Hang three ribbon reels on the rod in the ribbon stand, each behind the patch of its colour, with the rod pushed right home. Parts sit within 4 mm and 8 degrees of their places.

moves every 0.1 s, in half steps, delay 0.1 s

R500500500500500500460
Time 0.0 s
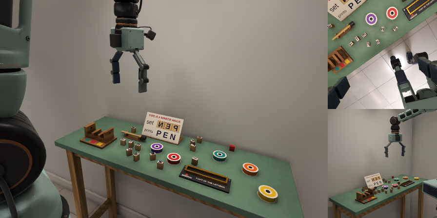C520 R471538404500600500569500428138e453447321

R511506503501502499460
R528518505501504496460
R554536511504508490460
R577552516507512484460
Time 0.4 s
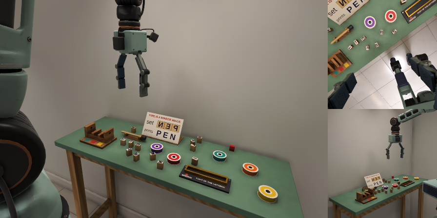C520 R476541405503600501568499427108e454447322

R589560517510516482473
R594560519511520477500
R595560517512520476500
R595562517512520476500
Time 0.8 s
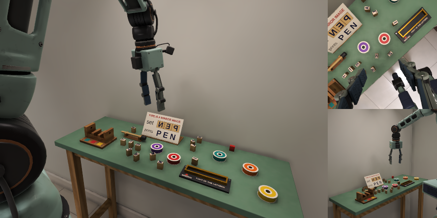C520 R495554409517598506557495418074e459449326

R594560519512520476500
R594562519511520474500
R596562519512520473500
R596560519514520474500
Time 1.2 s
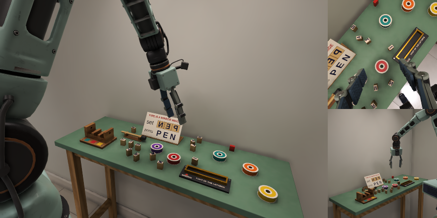C520 R515567413535593510544493410074e466453335

R594558519512520476500
R595560520511520474500
R595562520512520473500
R594560519514520474500e511556578
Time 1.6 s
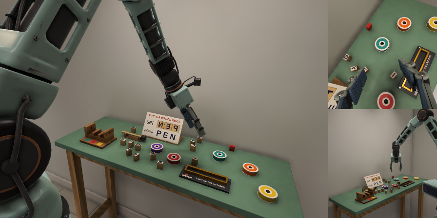C520 R536580417552585510529494404074e470461348

R594560519512518476500e512564576
R594562519511516477500
R575558515510514482500
R544548509507510487500
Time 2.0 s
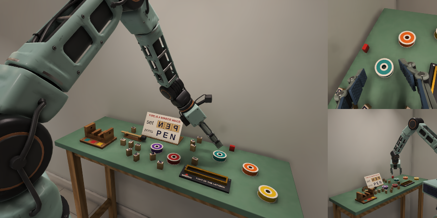C520 R556594420566574509515498401074e473475365

R520530505
R507512504501500496500
hold
hold
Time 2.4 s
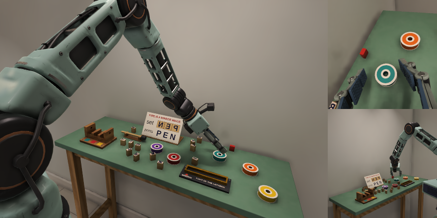C520 R560599421570571508512500401074e474483372

R499502499
R499514499
R497530497
R497544497
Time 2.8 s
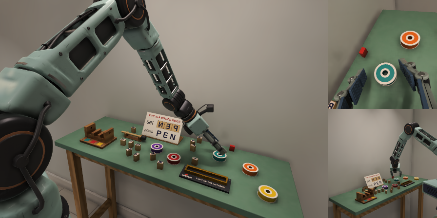C520 R559601421570571508512500401074e473483373

R499548499
R499536501
R500522500501502499476
hold
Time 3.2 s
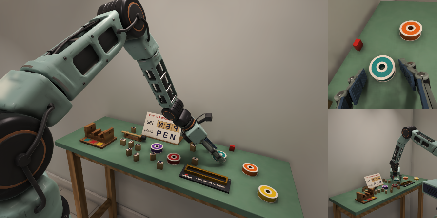C520 R559610421570571508512500401074e473490377

R500502500
R501500501
hold
hold
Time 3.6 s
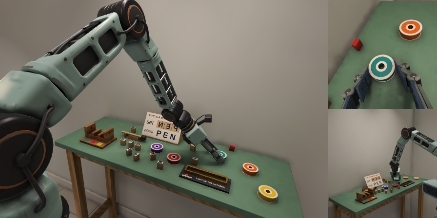C520 R559611421571570508511500401055e473491378

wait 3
R493478501500500506500
R480454503502502513500
R451442510503506520500
R418448518505508527500
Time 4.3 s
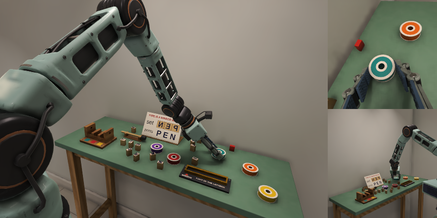C520 R557606421568573508511501401055e474486374

R400460522505508532500
R393466524505510538500
R391472525506510540500e528472454
R389472528506510540500
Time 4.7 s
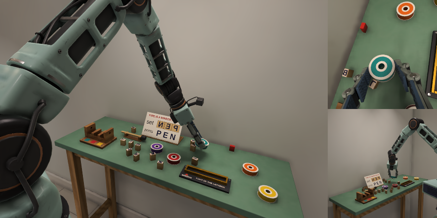C520 R538596426551586507503507400055e476475363

R391474525505510538500
R391476525505510538500
R387478527506510540500
R387478527506510540500
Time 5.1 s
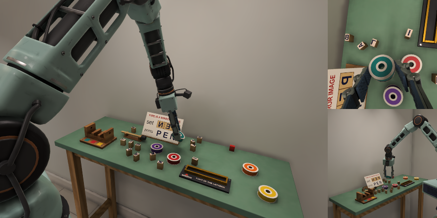C520 R514591431526596509494511401055e479471357

R387482527505512541500
R389484528506512540500e524508493
R387488527506510540500
R389488525506510540500
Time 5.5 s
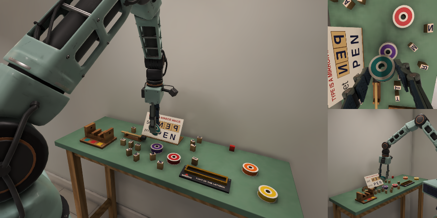C520 R490586437499599512482512402055e482471354

R387490527506510540500
R387494527506510540500
R389496525506510540500
R389498525506510540500e530532510
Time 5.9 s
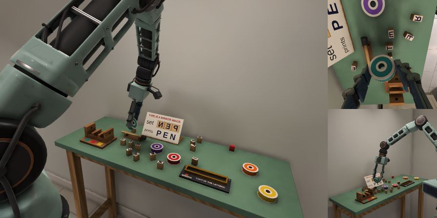C520 R466584443472594517472510404055e486473355

R389498528506510537500e531536511
R389498528506510537500
R389500525506510537500
R391504525506510534500
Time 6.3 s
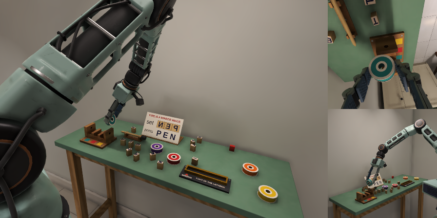C520 R442583449449583524463505407055e491480358

R420514519504508524500
R446524512502504516500
R473518505
R493508501
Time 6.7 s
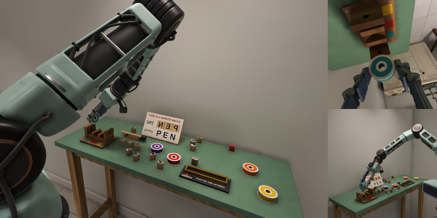C520 R423586453436571529458500409055e495489363

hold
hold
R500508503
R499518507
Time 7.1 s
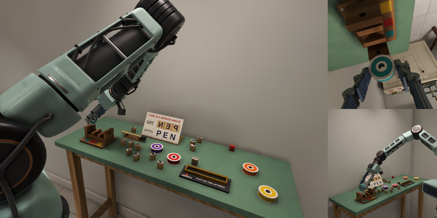C520 R422587453436571530458500409055e495490364

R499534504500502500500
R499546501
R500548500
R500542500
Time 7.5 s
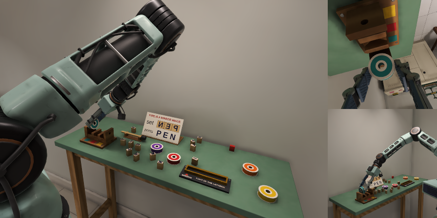C520 R422594454436571530457499410054e495495366

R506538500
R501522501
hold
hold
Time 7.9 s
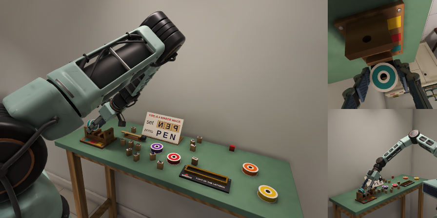C520 R422601454436571530457500410054e496499368

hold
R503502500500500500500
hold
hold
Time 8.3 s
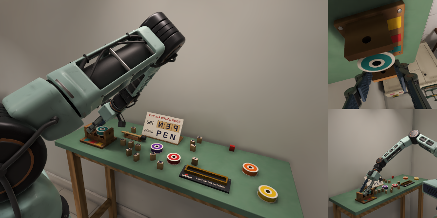C520 R422601454436570530458500409050e497500368

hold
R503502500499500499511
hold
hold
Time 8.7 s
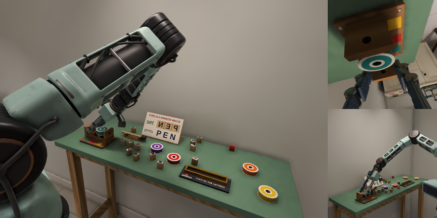C520 R422601454436571530458500409052e496500368

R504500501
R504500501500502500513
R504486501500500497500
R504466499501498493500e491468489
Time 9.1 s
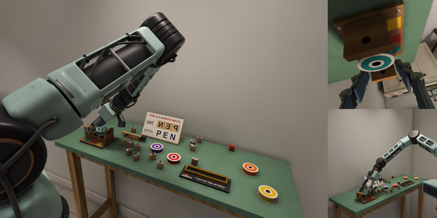C520 R422601454436571530458500409067e496500369

R522446486503492486500e490444473
R552440470504488482500e488426458
R579446460504486476500e491424446
R591462452504484473500
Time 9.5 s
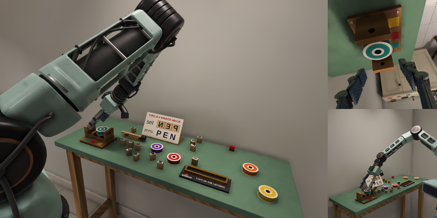C520 R428591451441576528462505407074e494489363

R598476448503484472500
R600488447503484472500
R601494445504482470500
R601500445505482472500
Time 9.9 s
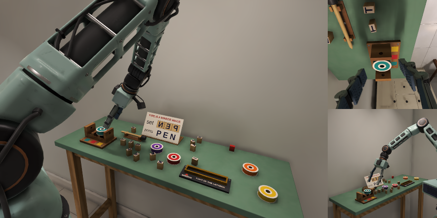C520 R448585440455586525475515404074e493476351

R603502447504482470500e500472455
R601504448503484472500e498476456
R600506450503484472500
R600506447503484472500
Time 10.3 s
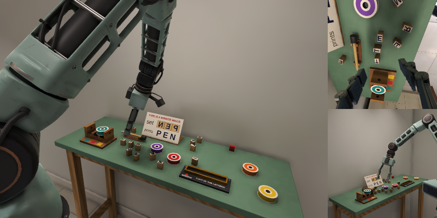C520 R471585428471593524492522403074e493469340

R598508448505484472500
R600510447504484470500
R601510448504484470500
R600508450503484472500e500486469
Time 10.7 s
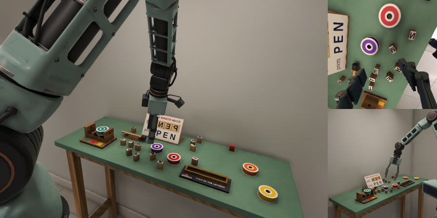C520 R492587416488596525509526404074e491464332

R600510447503484472500e503490469
R601510448504484470500
R600510450505484472500
R600510447505484472500
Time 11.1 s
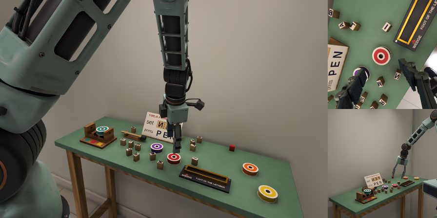C520 R514589405506596527526525407074e491461325

R603510447504484470500
R600508447504484470500
R597508450504486470500
R600510447504486470500
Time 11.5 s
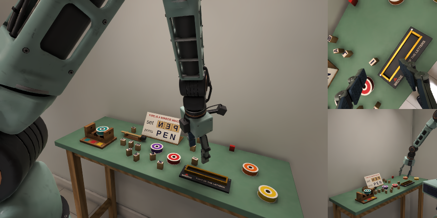C520 R536591394522592533543521412074e492461321

R600510450504484470500
R600508450505484472500
R601506448505484472500
R603508447504486470500e521522524
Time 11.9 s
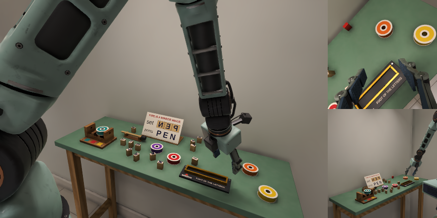C520 R558593383536584540557514419074e494463321

R600510450503486472500e530530524
R599512451504486473500
R580518458504490479500
R549526473503496486500
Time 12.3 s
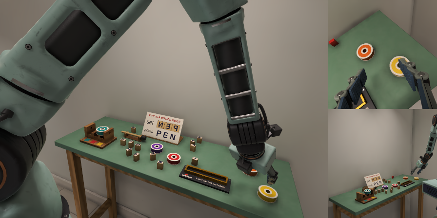C520 R579595372547574547568504427074e502469323

R521520490501498493500
hold
hold
hold
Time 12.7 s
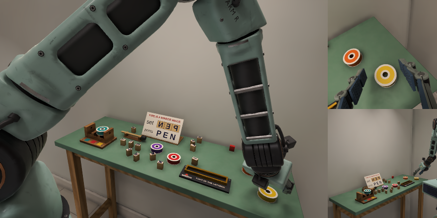C520 R586599368550571550570500429074e507474323

hold
hold
R499514499
R497530497
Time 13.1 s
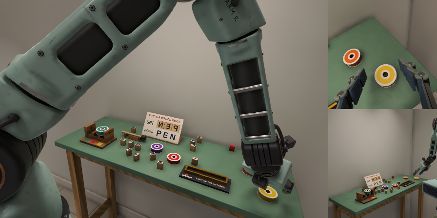C520 R586599368550571550570500429074e507474323

R497546497
R497548497
R499538499
R499522501500500500476
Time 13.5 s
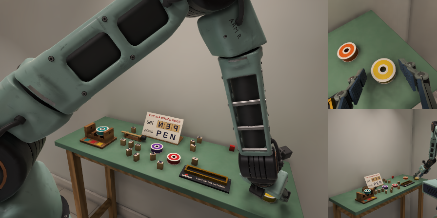C520 R585608367550571550570500428074e511480326

hold
R501502501
hold
hold
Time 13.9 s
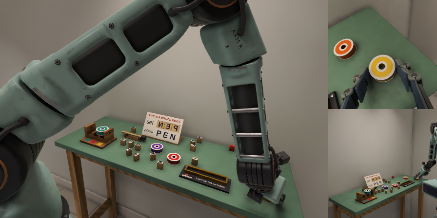C520 R585611367551571550570500428055e512482327

hold
hold
hold
R500488500493496499500
R496472501487492499500
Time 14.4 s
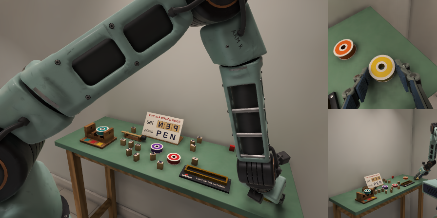C520 R585611367550571549570500429055e512482327

R475452514480484497500
R449442526476478496500
R428444539472476495500
R416456546470476496500
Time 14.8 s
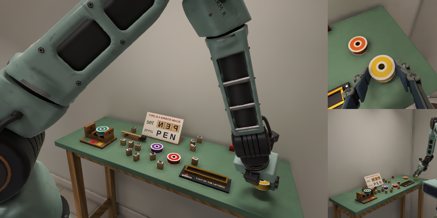C520 R578600371546577544578487439055e504472327

R409466550470476496500
R406472550470476496500
R402480552470474496500
R402484552470474496500
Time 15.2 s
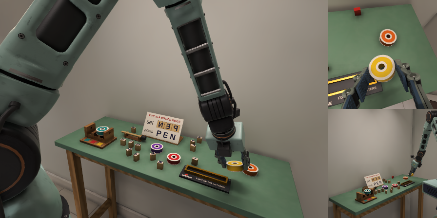C520 R558592382542584534587472459055e487462334

R402488552470476496500
R402490552470476496500
R402490552470476496500
R404492549472476495500
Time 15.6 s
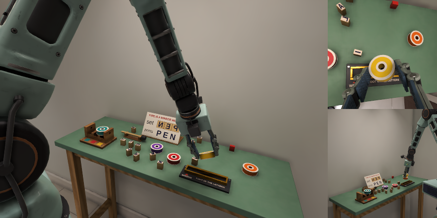C520 R537590393540589522591463484055e472457340

R403494550472476495500
R400494553470474496500
R402494552469474497500
R404496552472476497500
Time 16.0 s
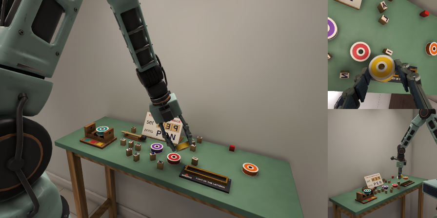C520 R515588404541591509590458510055e464457345

R404496552473476496500
R402496552470476496500
R403496550470476496500e482530553
R402496552470474496500e479536555
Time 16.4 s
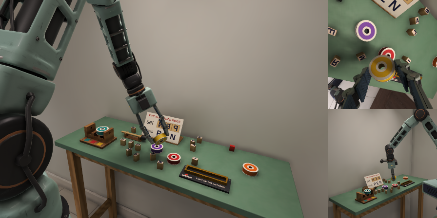C520 R494587416543590497585460535055e459461354

R404496552472476495500e472542560
R404494552472476495500
R403494553472474495500
R402496552472474495500
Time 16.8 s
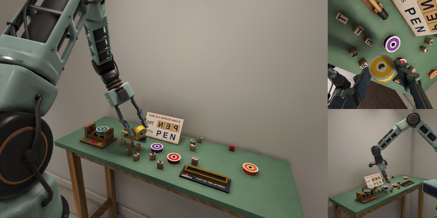C520 R473585427548586486575468558055e453470367

R403496550472476495500
R404496552470476496500
R403494553470474496500
R406496553472474495500
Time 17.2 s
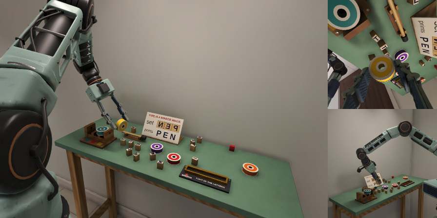C520 R452584438554580476561481577055e442485380

R411500548473476493500
R423506542474476495500
R449512529482480496500
R475518514487486496500
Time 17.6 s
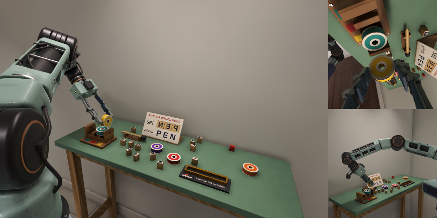C520 R433585448562573471546497589055e425508390

R493514507493494499500
hold
hold
hold
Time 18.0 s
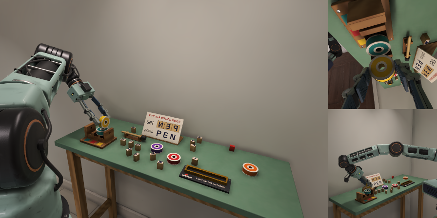C520 R431587449564571470543500590055e419519391

R504508501
R507518504501500499500
R506532503
R501544501
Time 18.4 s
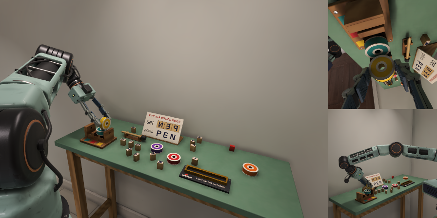C520 R432589450564571470543500590055e420519391

R497552500
R496564501
R493552501
R493542504
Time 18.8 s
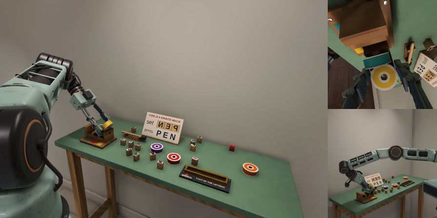C520 R433595449566569470543499590055e419525392

hold
R490542504
hold
R490540504504500507500
hold
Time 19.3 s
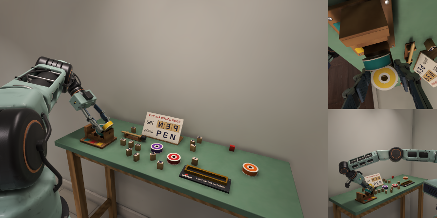C520 R434596449566568469542500591054e418528392

hold
R490530504
R490516504
R490500504
R490482504
R492466506
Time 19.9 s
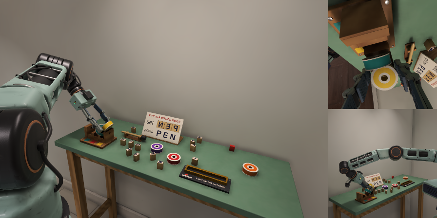C520 R433595449565569470542500591054e419524392

R499458501
R501464499
R500472500
R500484500
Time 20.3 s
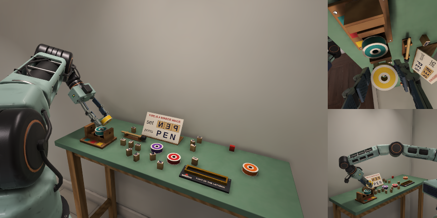C520 R432588450564571471542500591054e420518391

hold
hold
hold
R500502508503498508500
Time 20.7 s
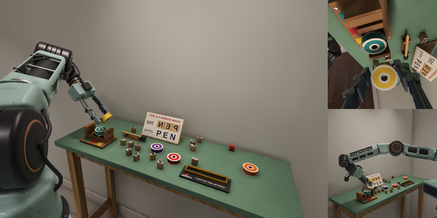C520 R432586450564571470542500591054e420518391

R500506520506494520500
R502508538509492528500
R503512554510490532500
R505516564510490535500
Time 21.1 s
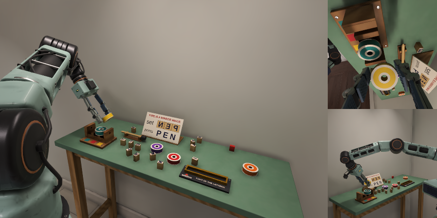C520 R432587456554581476538502593054e424514391

R505518569512490537500
R504524571513490538500
R504532568513488535500
R502544558513488535500
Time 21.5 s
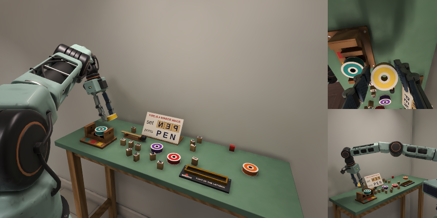C520 R433592470531594487530504595054e431519393

R502556547513490535500
R502560533512490537500
R499558518512490537500
R497542509512492531500
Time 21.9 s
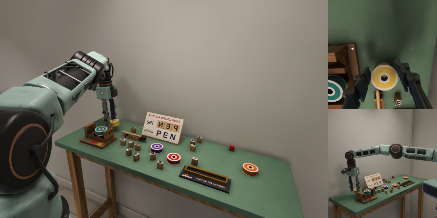C520 R434604478506600496521502598054e440524395

R496526501509494523500e565480491
R497516500504496513500
R500512500
R499508499
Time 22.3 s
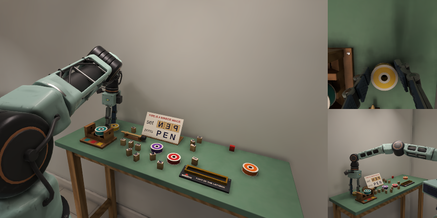C520 R434609479491600502517500598054e453520394

hold
hold
R500502500
hold
hold
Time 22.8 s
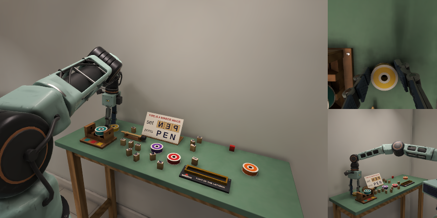C520 R433610479492600501517500598054e454521394

R501500499500500500510
R501500499500500500508
R500500500
hold
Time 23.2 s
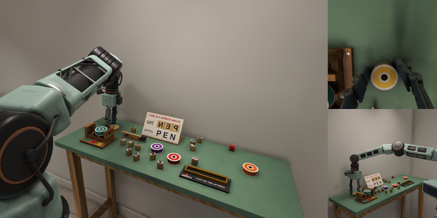C520 R434610479492600501517500598063e454521394

R500498500500500500512
R500492500497502492500
R501480499494506483500
R497466492491508472500
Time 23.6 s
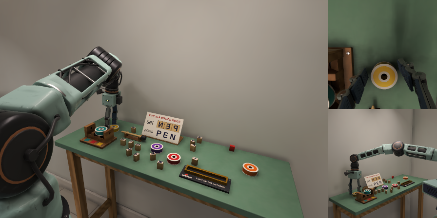C520 R434609479494600501518500598074e452521394

R498450484490510465500
R491444469488510463500
R488446455488510463500
R488452444488510463500
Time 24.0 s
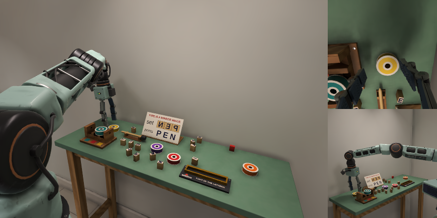C520 R433600475516598493525503597074e438522394

R487460439488510463500
R484466437488510463500
R482468435485510463500
R484474437487512465500
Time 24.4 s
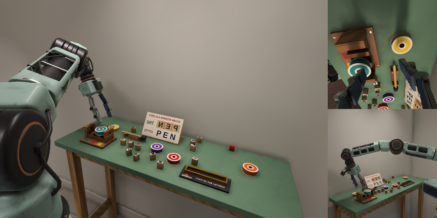C520 R430590463541590484533502594074e428515392

R485484444487512465500
R491496460488508469500
R494510480490506476500
R501510493496504487500
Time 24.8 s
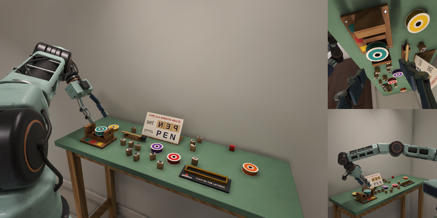C520 R427586452560575473540500591074e418520391

R501506496499502496500
hold
hold
R499502501
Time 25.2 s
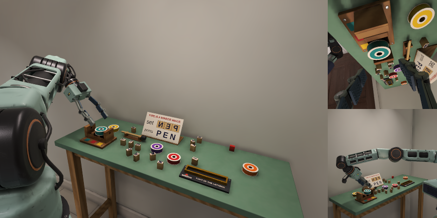C520 R427587451564571470542500591074e414527391

hold
R500510500
R499524501
R499538501
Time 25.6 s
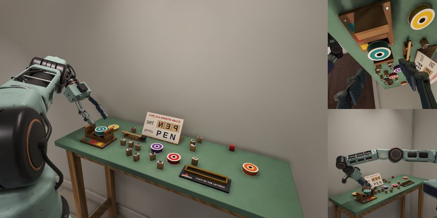C520 R427588451564571470542500591074e414528391

R497548500
R499544499
R500530500
R501514501500500500476
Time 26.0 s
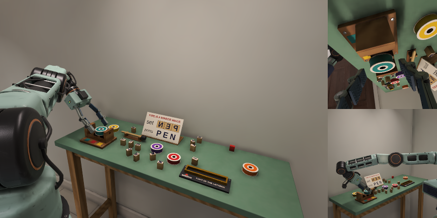C520 R426597451564571470542500591074e413536390

R503506500
hold
hold
hold
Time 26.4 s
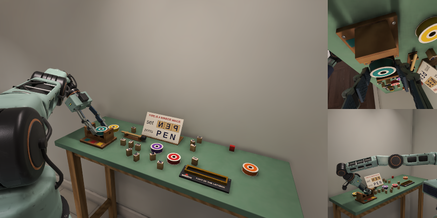C520 R427599451564571470542500591055e413538390

hold
hold
R500496500
R500492500
R500486503503500506500
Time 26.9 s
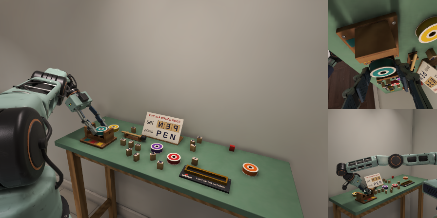C520 R427599451564571470542500591055e413537390

R499482501504500513500
R500474500510500524500
R500474500514500531500
R497472500516502535500e585384485
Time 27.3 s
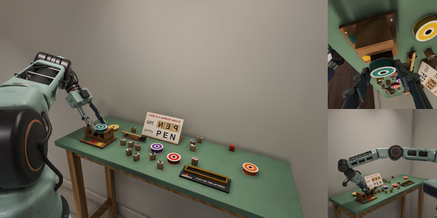C520 R427595451558577473542500591055e419520391

R494474500517502537500e586400481
R496472501516500538500e578410472
R497474500515500537500e572422467
R496480501516500535500e573436468
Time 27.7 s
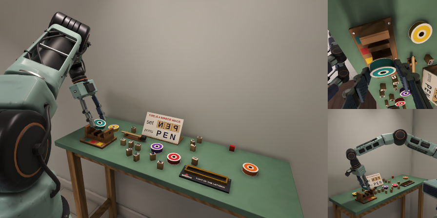C520 R426590451535592484542500591055e436497387

R497488503516500535500e572448467
R497492503515500537500e570458468
R496494504516500535500e570466468
R496496504516500535500
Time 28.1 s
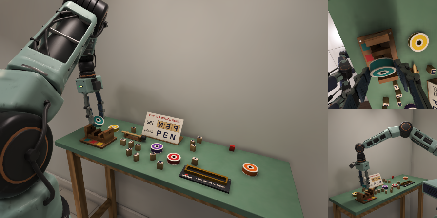C520 R425586452509599496542500591055e452485380

R496498501516500535500
R496500504516500538500
R496502504516500538500
R497502503516500535500
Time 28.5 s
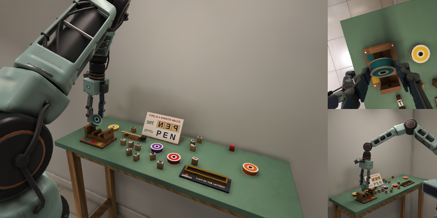C520 R424586452483598508542500591055e467481373

R496504501516500535500
R496504501516500535500
R497502503516500535500
R497502503516500535500
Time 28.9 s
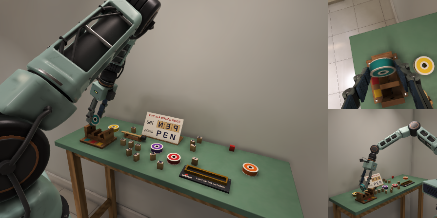C520 R423587453458589520542500591055e484484368

R497502503516500535500
R500502503512500528500
R500502503507500518500
R497500500
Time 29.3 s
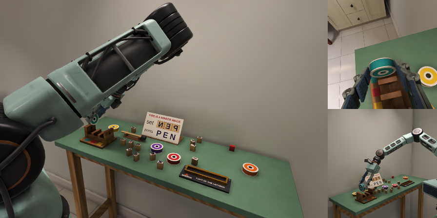C520 R423587454439573529543500590055e501497363

R499500499501500501500
hold
hold
R500512500
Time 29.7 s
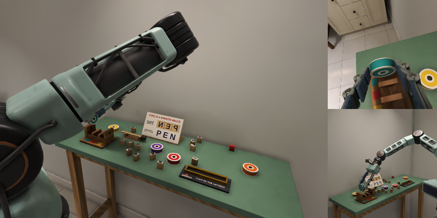C520 R422587454436571530543500590055e503500362

R499526501
R497536503
R497540503
R499542501
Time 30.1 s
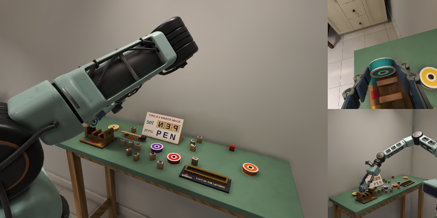C520 R422592454436571530542500591055e503503364

R500542500
R500532500
R500520500
R500510500
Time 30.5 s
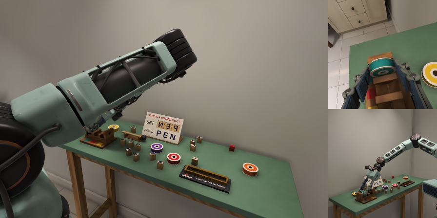C520 R422600454436571530542500591055e504508366

hold
hold
R501502501500500500510
R501502501500500500509
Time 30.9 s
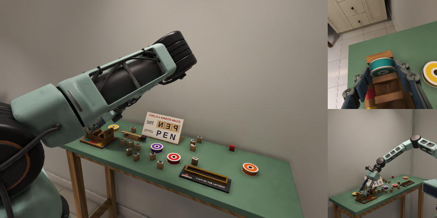C520 R422601454436571530542500591055e504509366

hold
hold
R499492499500500500510
R500478500500502500500
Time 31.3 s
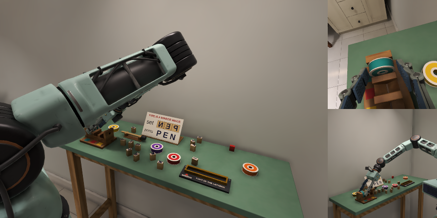C520 R422601454436571530542500591064e504509366

R510460513500504500500
R527446532500504500500
R547450558500506500500
R562472574500508500500
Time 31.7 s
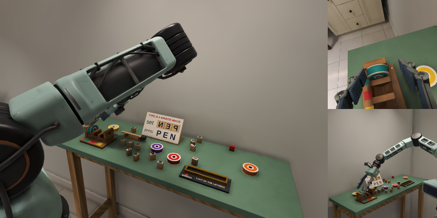C520 R426592459437571532545500589074e503505365

R563504579500508500500
R557532573500508500500
R540544551500506500500
R520542525
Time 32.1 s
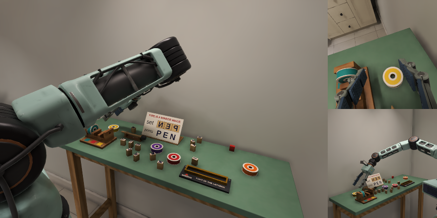C520 R439594475439571535550501587074e501512370

R504528507503504500500
R500514500
hold
R500500500
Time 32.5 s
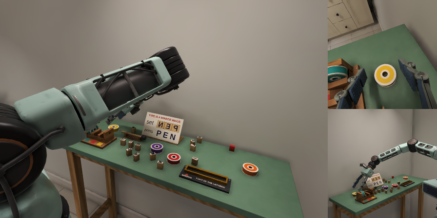C520 R440599476439570537551500586074e501517372

hold
R500508500
R500522497499500499500
R500538497
R500550500
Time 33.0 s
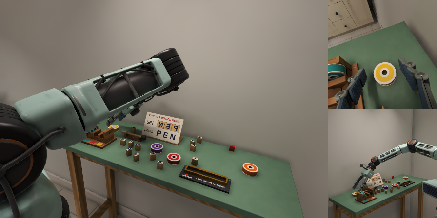C520 R440602476440571536551500586074e501518372

R500546500
R501530499
R500514500500500500476
hold
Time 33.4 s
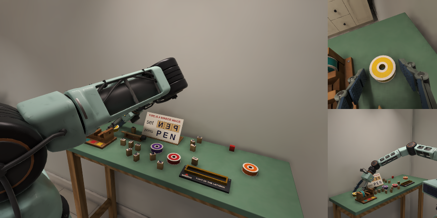C520 R440611476440571536551500586074e501524373

hold
hold
hold
hold
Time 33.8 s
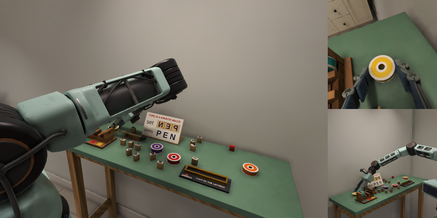C520 R440611476439571536551500586054e501524373

hold
R500496500497500494500
R500490500494500489500
R499482499488498477500
R499474496484498470500
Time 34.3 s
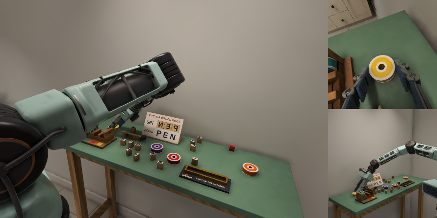C520 R440610476444576534551500586054e499521375

R496470490483498466500
R496470484481498465500
R494470480481498465500
R493472479481498465500
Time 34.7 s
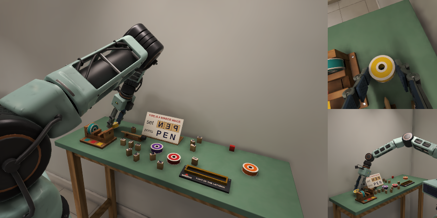C520 R440603474464591522550498587054e484505380

R493474476481498465500
R491474475481498465500
R491476472481498465500
R490478473481498465500
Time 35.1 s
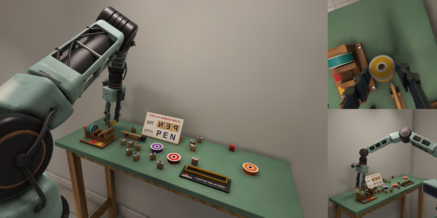C520 R438597468489599509548498588054e467496383

R490478473481498465500
R490478470481498465500
R490480470481498465500
R490480470481498465500
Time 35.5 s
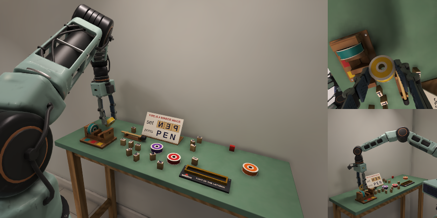C520 R436592462514599495546497589054e451495385

R488480472481498465500
R488480469480498466500
R488482469480498466500
R490484470481498465500
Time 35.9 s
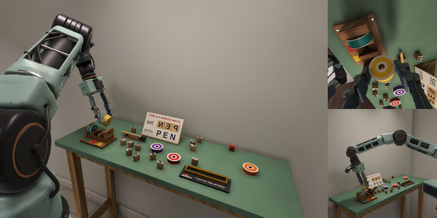C520 R434588456539590482544499590054e436500388

R490490470481498465500
R491496475483498466500
R496504484486498475500
R499508493490498485500
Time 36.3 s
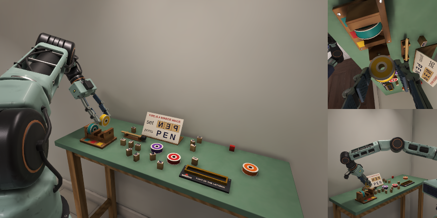C520 R431586450560575472543499590054e423512390

hold
R500502500500500497500
hold
hold
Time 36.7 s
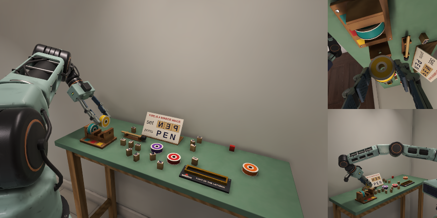C520 R431586450564571470543500590054e418519391

R500514500
R503528500
R503536500
R503538500
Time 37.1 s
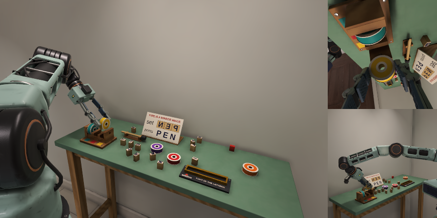C520 R432590450564571470543500590054e418520391

R501542499
R501542499
R500534500
R500522500
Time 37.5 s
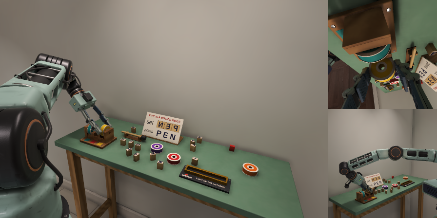C520 R432599449564571470543500590054e418525392

hold
R500502500
hold
hold
R500502500499500499510
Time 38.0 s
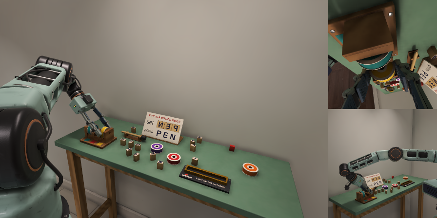C520 R432601449564571470543500590054e418527392

R500502500499500499509
hold
hold
R501490501501500501511
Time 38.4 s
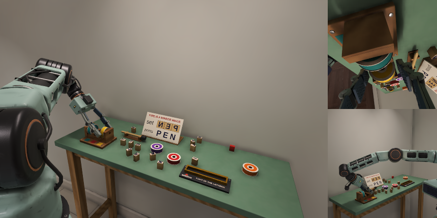C520 R432601449564570470543500590064e418528392

R501474501
R520460491500504500500
R554454477500510500500e552426504
R583462467499512501500
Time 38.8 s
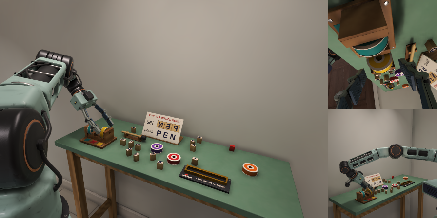C520 R435595448564570469544500590075e419522392

R597480461499512501500
R600496458500514500500
R603504458500514500500
R606506458500514500500
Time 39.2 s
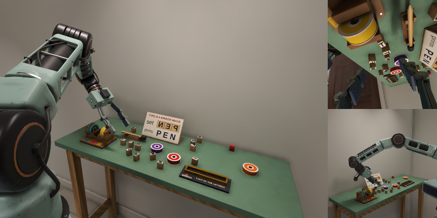C520 R456592440560571463553500585074e435505390

R603506458500514500500
R600506458500514500500
R604508457500514500500
R604508459500514500500
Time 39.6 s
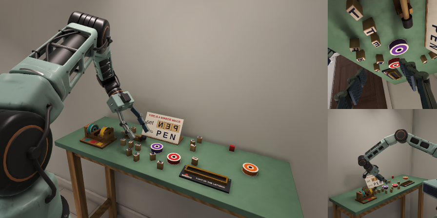C520 R479593430556571457561500579075e449497387

R604506459500512500500
R601508459500512500500
R599512459500512500500
R580516467500510500500
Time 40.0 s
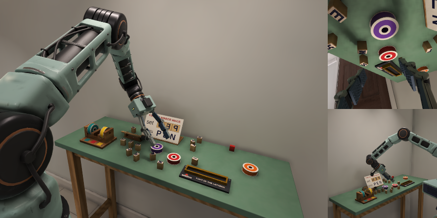C520 R501595421551571452569500573075e461494384

R549522478500506500500
R520520491e517514503
R507512499499500499500e510512501
hold
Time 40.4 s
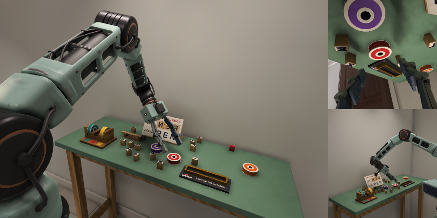C520 R511599417549571449572500570075e468496383

hold
R500498500
hold
R500502500
R500514500
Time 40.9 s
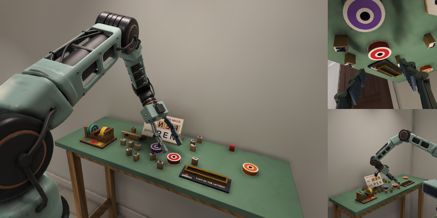C520 R511599417549571449571500570074e469497383

R500528503
R500542503
R500548500
R500538500
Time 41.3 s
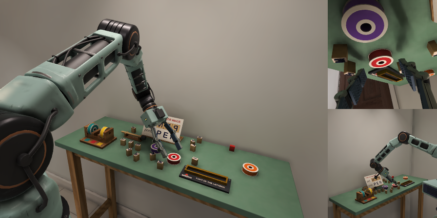C520 R511606417549570449572500570075e469501384

R500522500500500500476
R500508500
R501502499
hold
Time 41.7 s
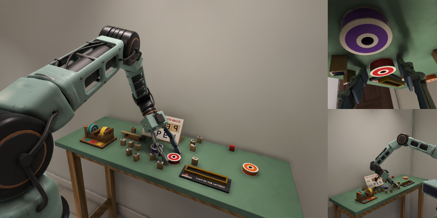C520 R511610417549570449572500570061e469505386

hold
hold
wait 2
R500490500506500506500
R499476501510498513500
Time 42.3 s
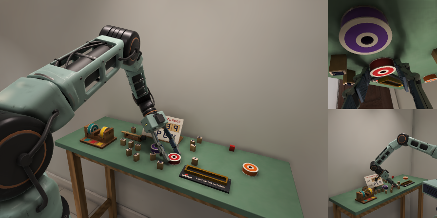C520 R511610417549570449572500570055e469505386

R492454503516496521500
R485440507520494528500
R463436515522494532500
R444444523522494532500
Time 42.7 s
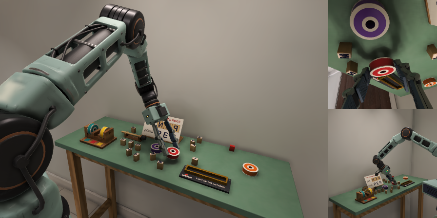C520 R510602418540582459569502572055e473491377

R430458529522494532500
R424468532522494532500
R420474533522492532500
R420480533522492532500
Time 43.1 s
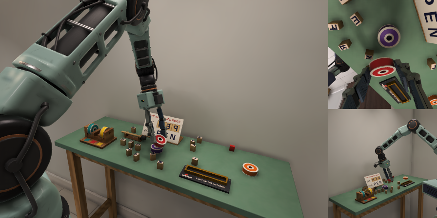C520 R495592424520595476564506576055e476478367

R418486532522494532500
R418488532522494532500
R415490535522494532500
R415492535522494532500
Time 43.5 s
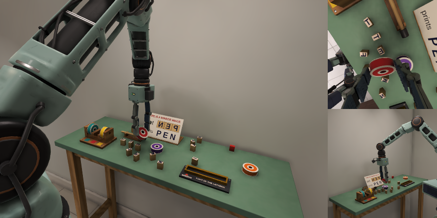C520 R477588431498600492558507581055e479474360

R418494535523494534500
R417494533523494534500e542514485
R415492535523494534500
R417492533522492532500
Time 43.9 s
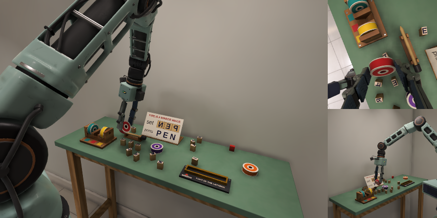C520 R459586438475596508553507585055e485475357

R417492533523492531500
R420494533523494531500
R421500532523494534500
R431506528522494532500
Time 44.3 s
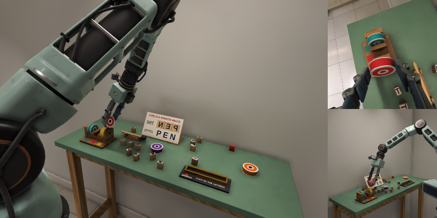C520 R441584446453586521547503588055e493481357

R458512517517494525500
R477516509513496518500
R492512503507498510500
R497506500501500504500
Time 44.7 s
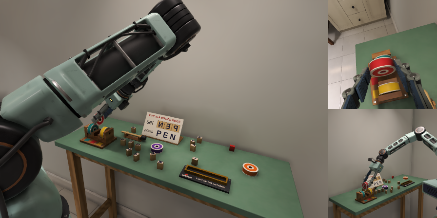C520 R431586450437572529542500591055e504494358

hold
hold
R504510499
R506522497
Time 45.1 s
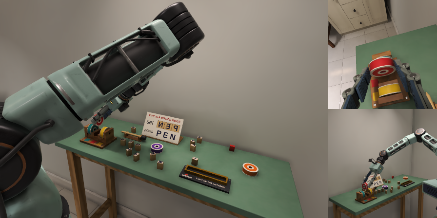C520 R430587450436571530542500591055e505496358

R504534499
R501540499
R500542500
R500544500501502499500
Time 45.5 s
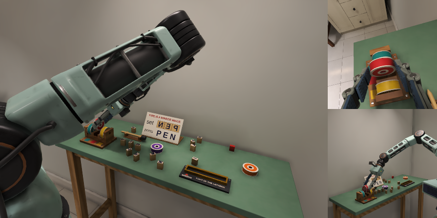C520 R431593450436571530542501591055e506500359

R501534501
R501520499
R501508499
hold
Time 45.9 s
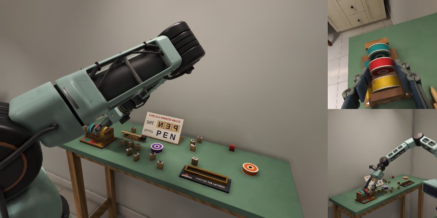C520 R431601450436571531543500590055e507505361

hold
hold
R499500501500500500510
R500500500500500500509
R500500500
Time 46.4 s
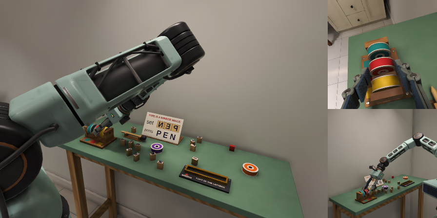C520 R431601450436571531543500590059e507505361

hold
R500490500499500499510
R503472500499500496500
R525458500496498490500
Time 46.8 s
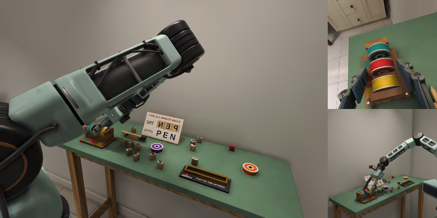C520 R431599450437572530543500590069e506504361

R564458501491498486500
R595468500490500482500
R609486500488500477500
R612500500488500475470
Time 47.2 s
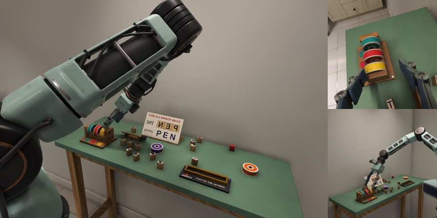C520 R447592450446580525543500590074e503494358

R612508503488500475500
R613510502488500475500
R612512500488500477500
R595518500491500480500
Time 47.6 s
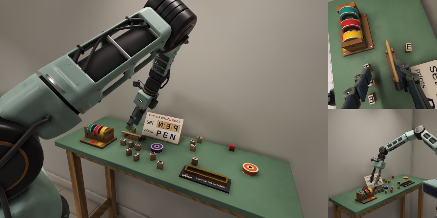C520 R471593450461590518543500590046e500490358

R558528501494498486500
R527524501
R511512500
R503502500
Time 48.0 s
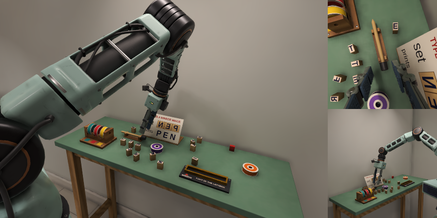C520 R482597450468594514542500591044e500493361

hold
hold
hold
R500516500500502500500
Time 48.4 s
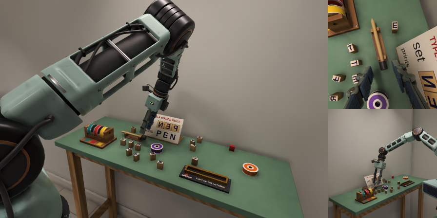C520 R483597450469594514542500591044e500493361

R501532499
R501548499
R503550500
R501538501
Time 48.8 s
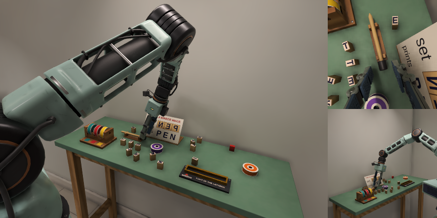C520 R483605450468594514543500590044e501496362

R500520500500502497460
R499508499500502497460
R499502501500500500460
hold
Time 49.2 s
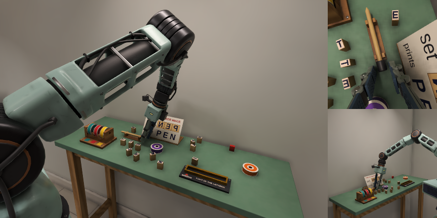C520 R483609450470594515543500590024e501499364

hold
hold
R499486499
R498470490
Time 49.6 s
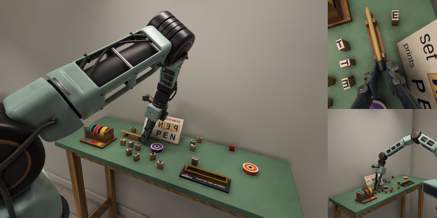C520 R483609450469594514543500590018e501499364

R495460462
R491460432
R488472412
R485486410499498501500
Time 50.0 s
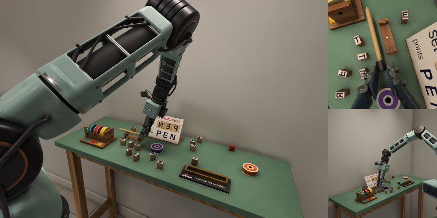C520 R481601440470594515543499590018e501490357

R484498437
R483506466
R489506489
hold
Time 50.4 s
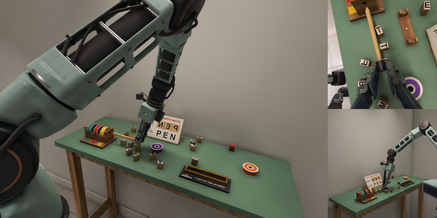C520 R478601428469594514543500590018e502482348

R500500500
hold
hold
R496500501
R490502504
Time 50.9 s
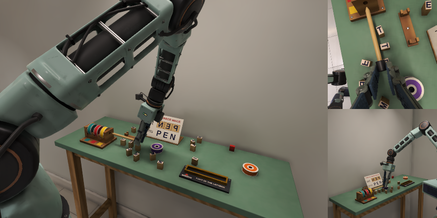C520 R478601428469594514542500591018e502482348

R480502509500500497500
R473502510
R466500514
R459500519
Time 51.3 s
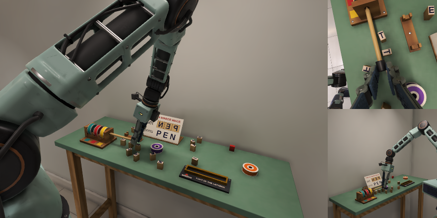C520 R473601430470594514542500591018e500481350

R451498525
R442498527
R439500527
R439500527
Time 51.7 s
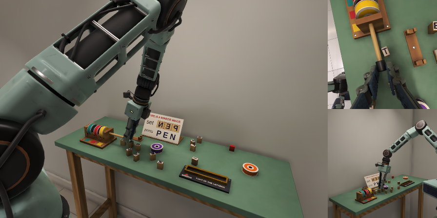C520 R463601434471595514543500590018e495481355

R441500526
R442500525
R451500522
R459500519
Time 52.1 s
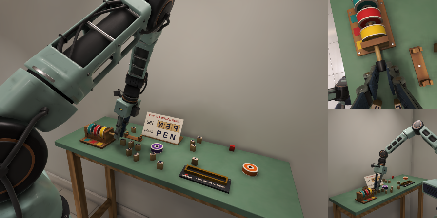C520 R452601439471595514543500590018e489482361

R465500516
R468500513
R476500510
R482500507
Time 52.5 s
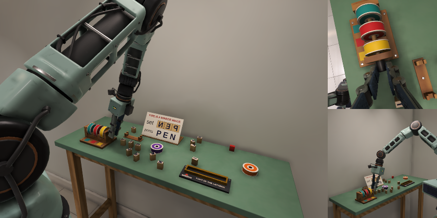C520 R446601442471595514543500590018e485482365

hold
R487498504
hold
hold
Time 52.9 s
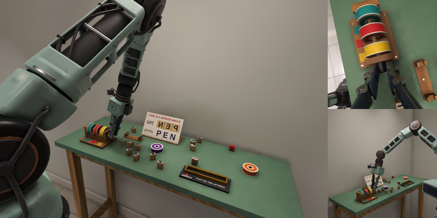C520 R446601443471595514543500590018e484482365

hold
hold
R493498501
R497498500501498501512
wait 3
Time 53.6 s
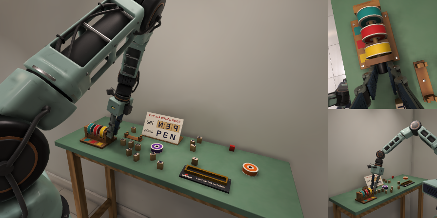C520 R445601443471595514542500591029e485482365

R503498500500500503526
R506488497
R511472494500500500500
R518450490
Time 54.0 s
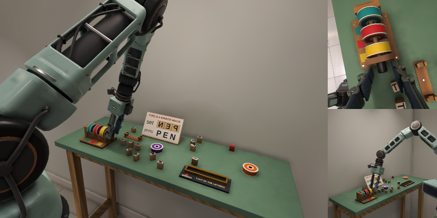C520 R446600442469594514542500591048e486482364

R527430487
R538414484
R539410483
R531424486
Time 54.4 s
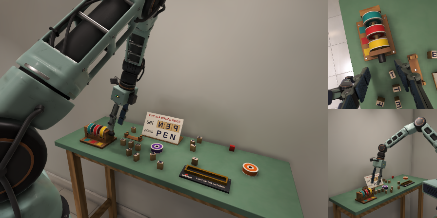C520 R452586440470594514542500591056e486474356

R521446490
R510476496
R504492499
hold
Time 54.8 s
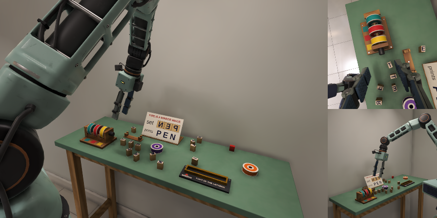C520 R457574437470594514542500591056e486469349

hold
hold
hold
hold
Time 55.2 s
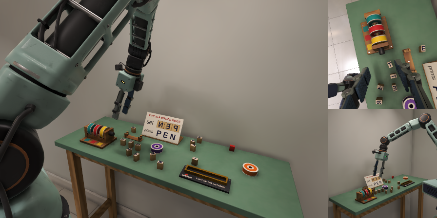C520 R457573437470594514542500591056e486469349

hold
hold
hold
hold
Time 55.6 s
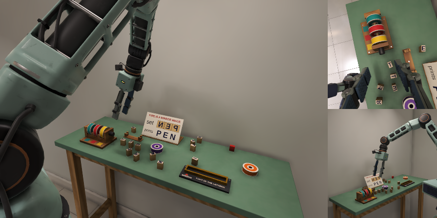C520 R457574437470594514542500591056e486469349

done
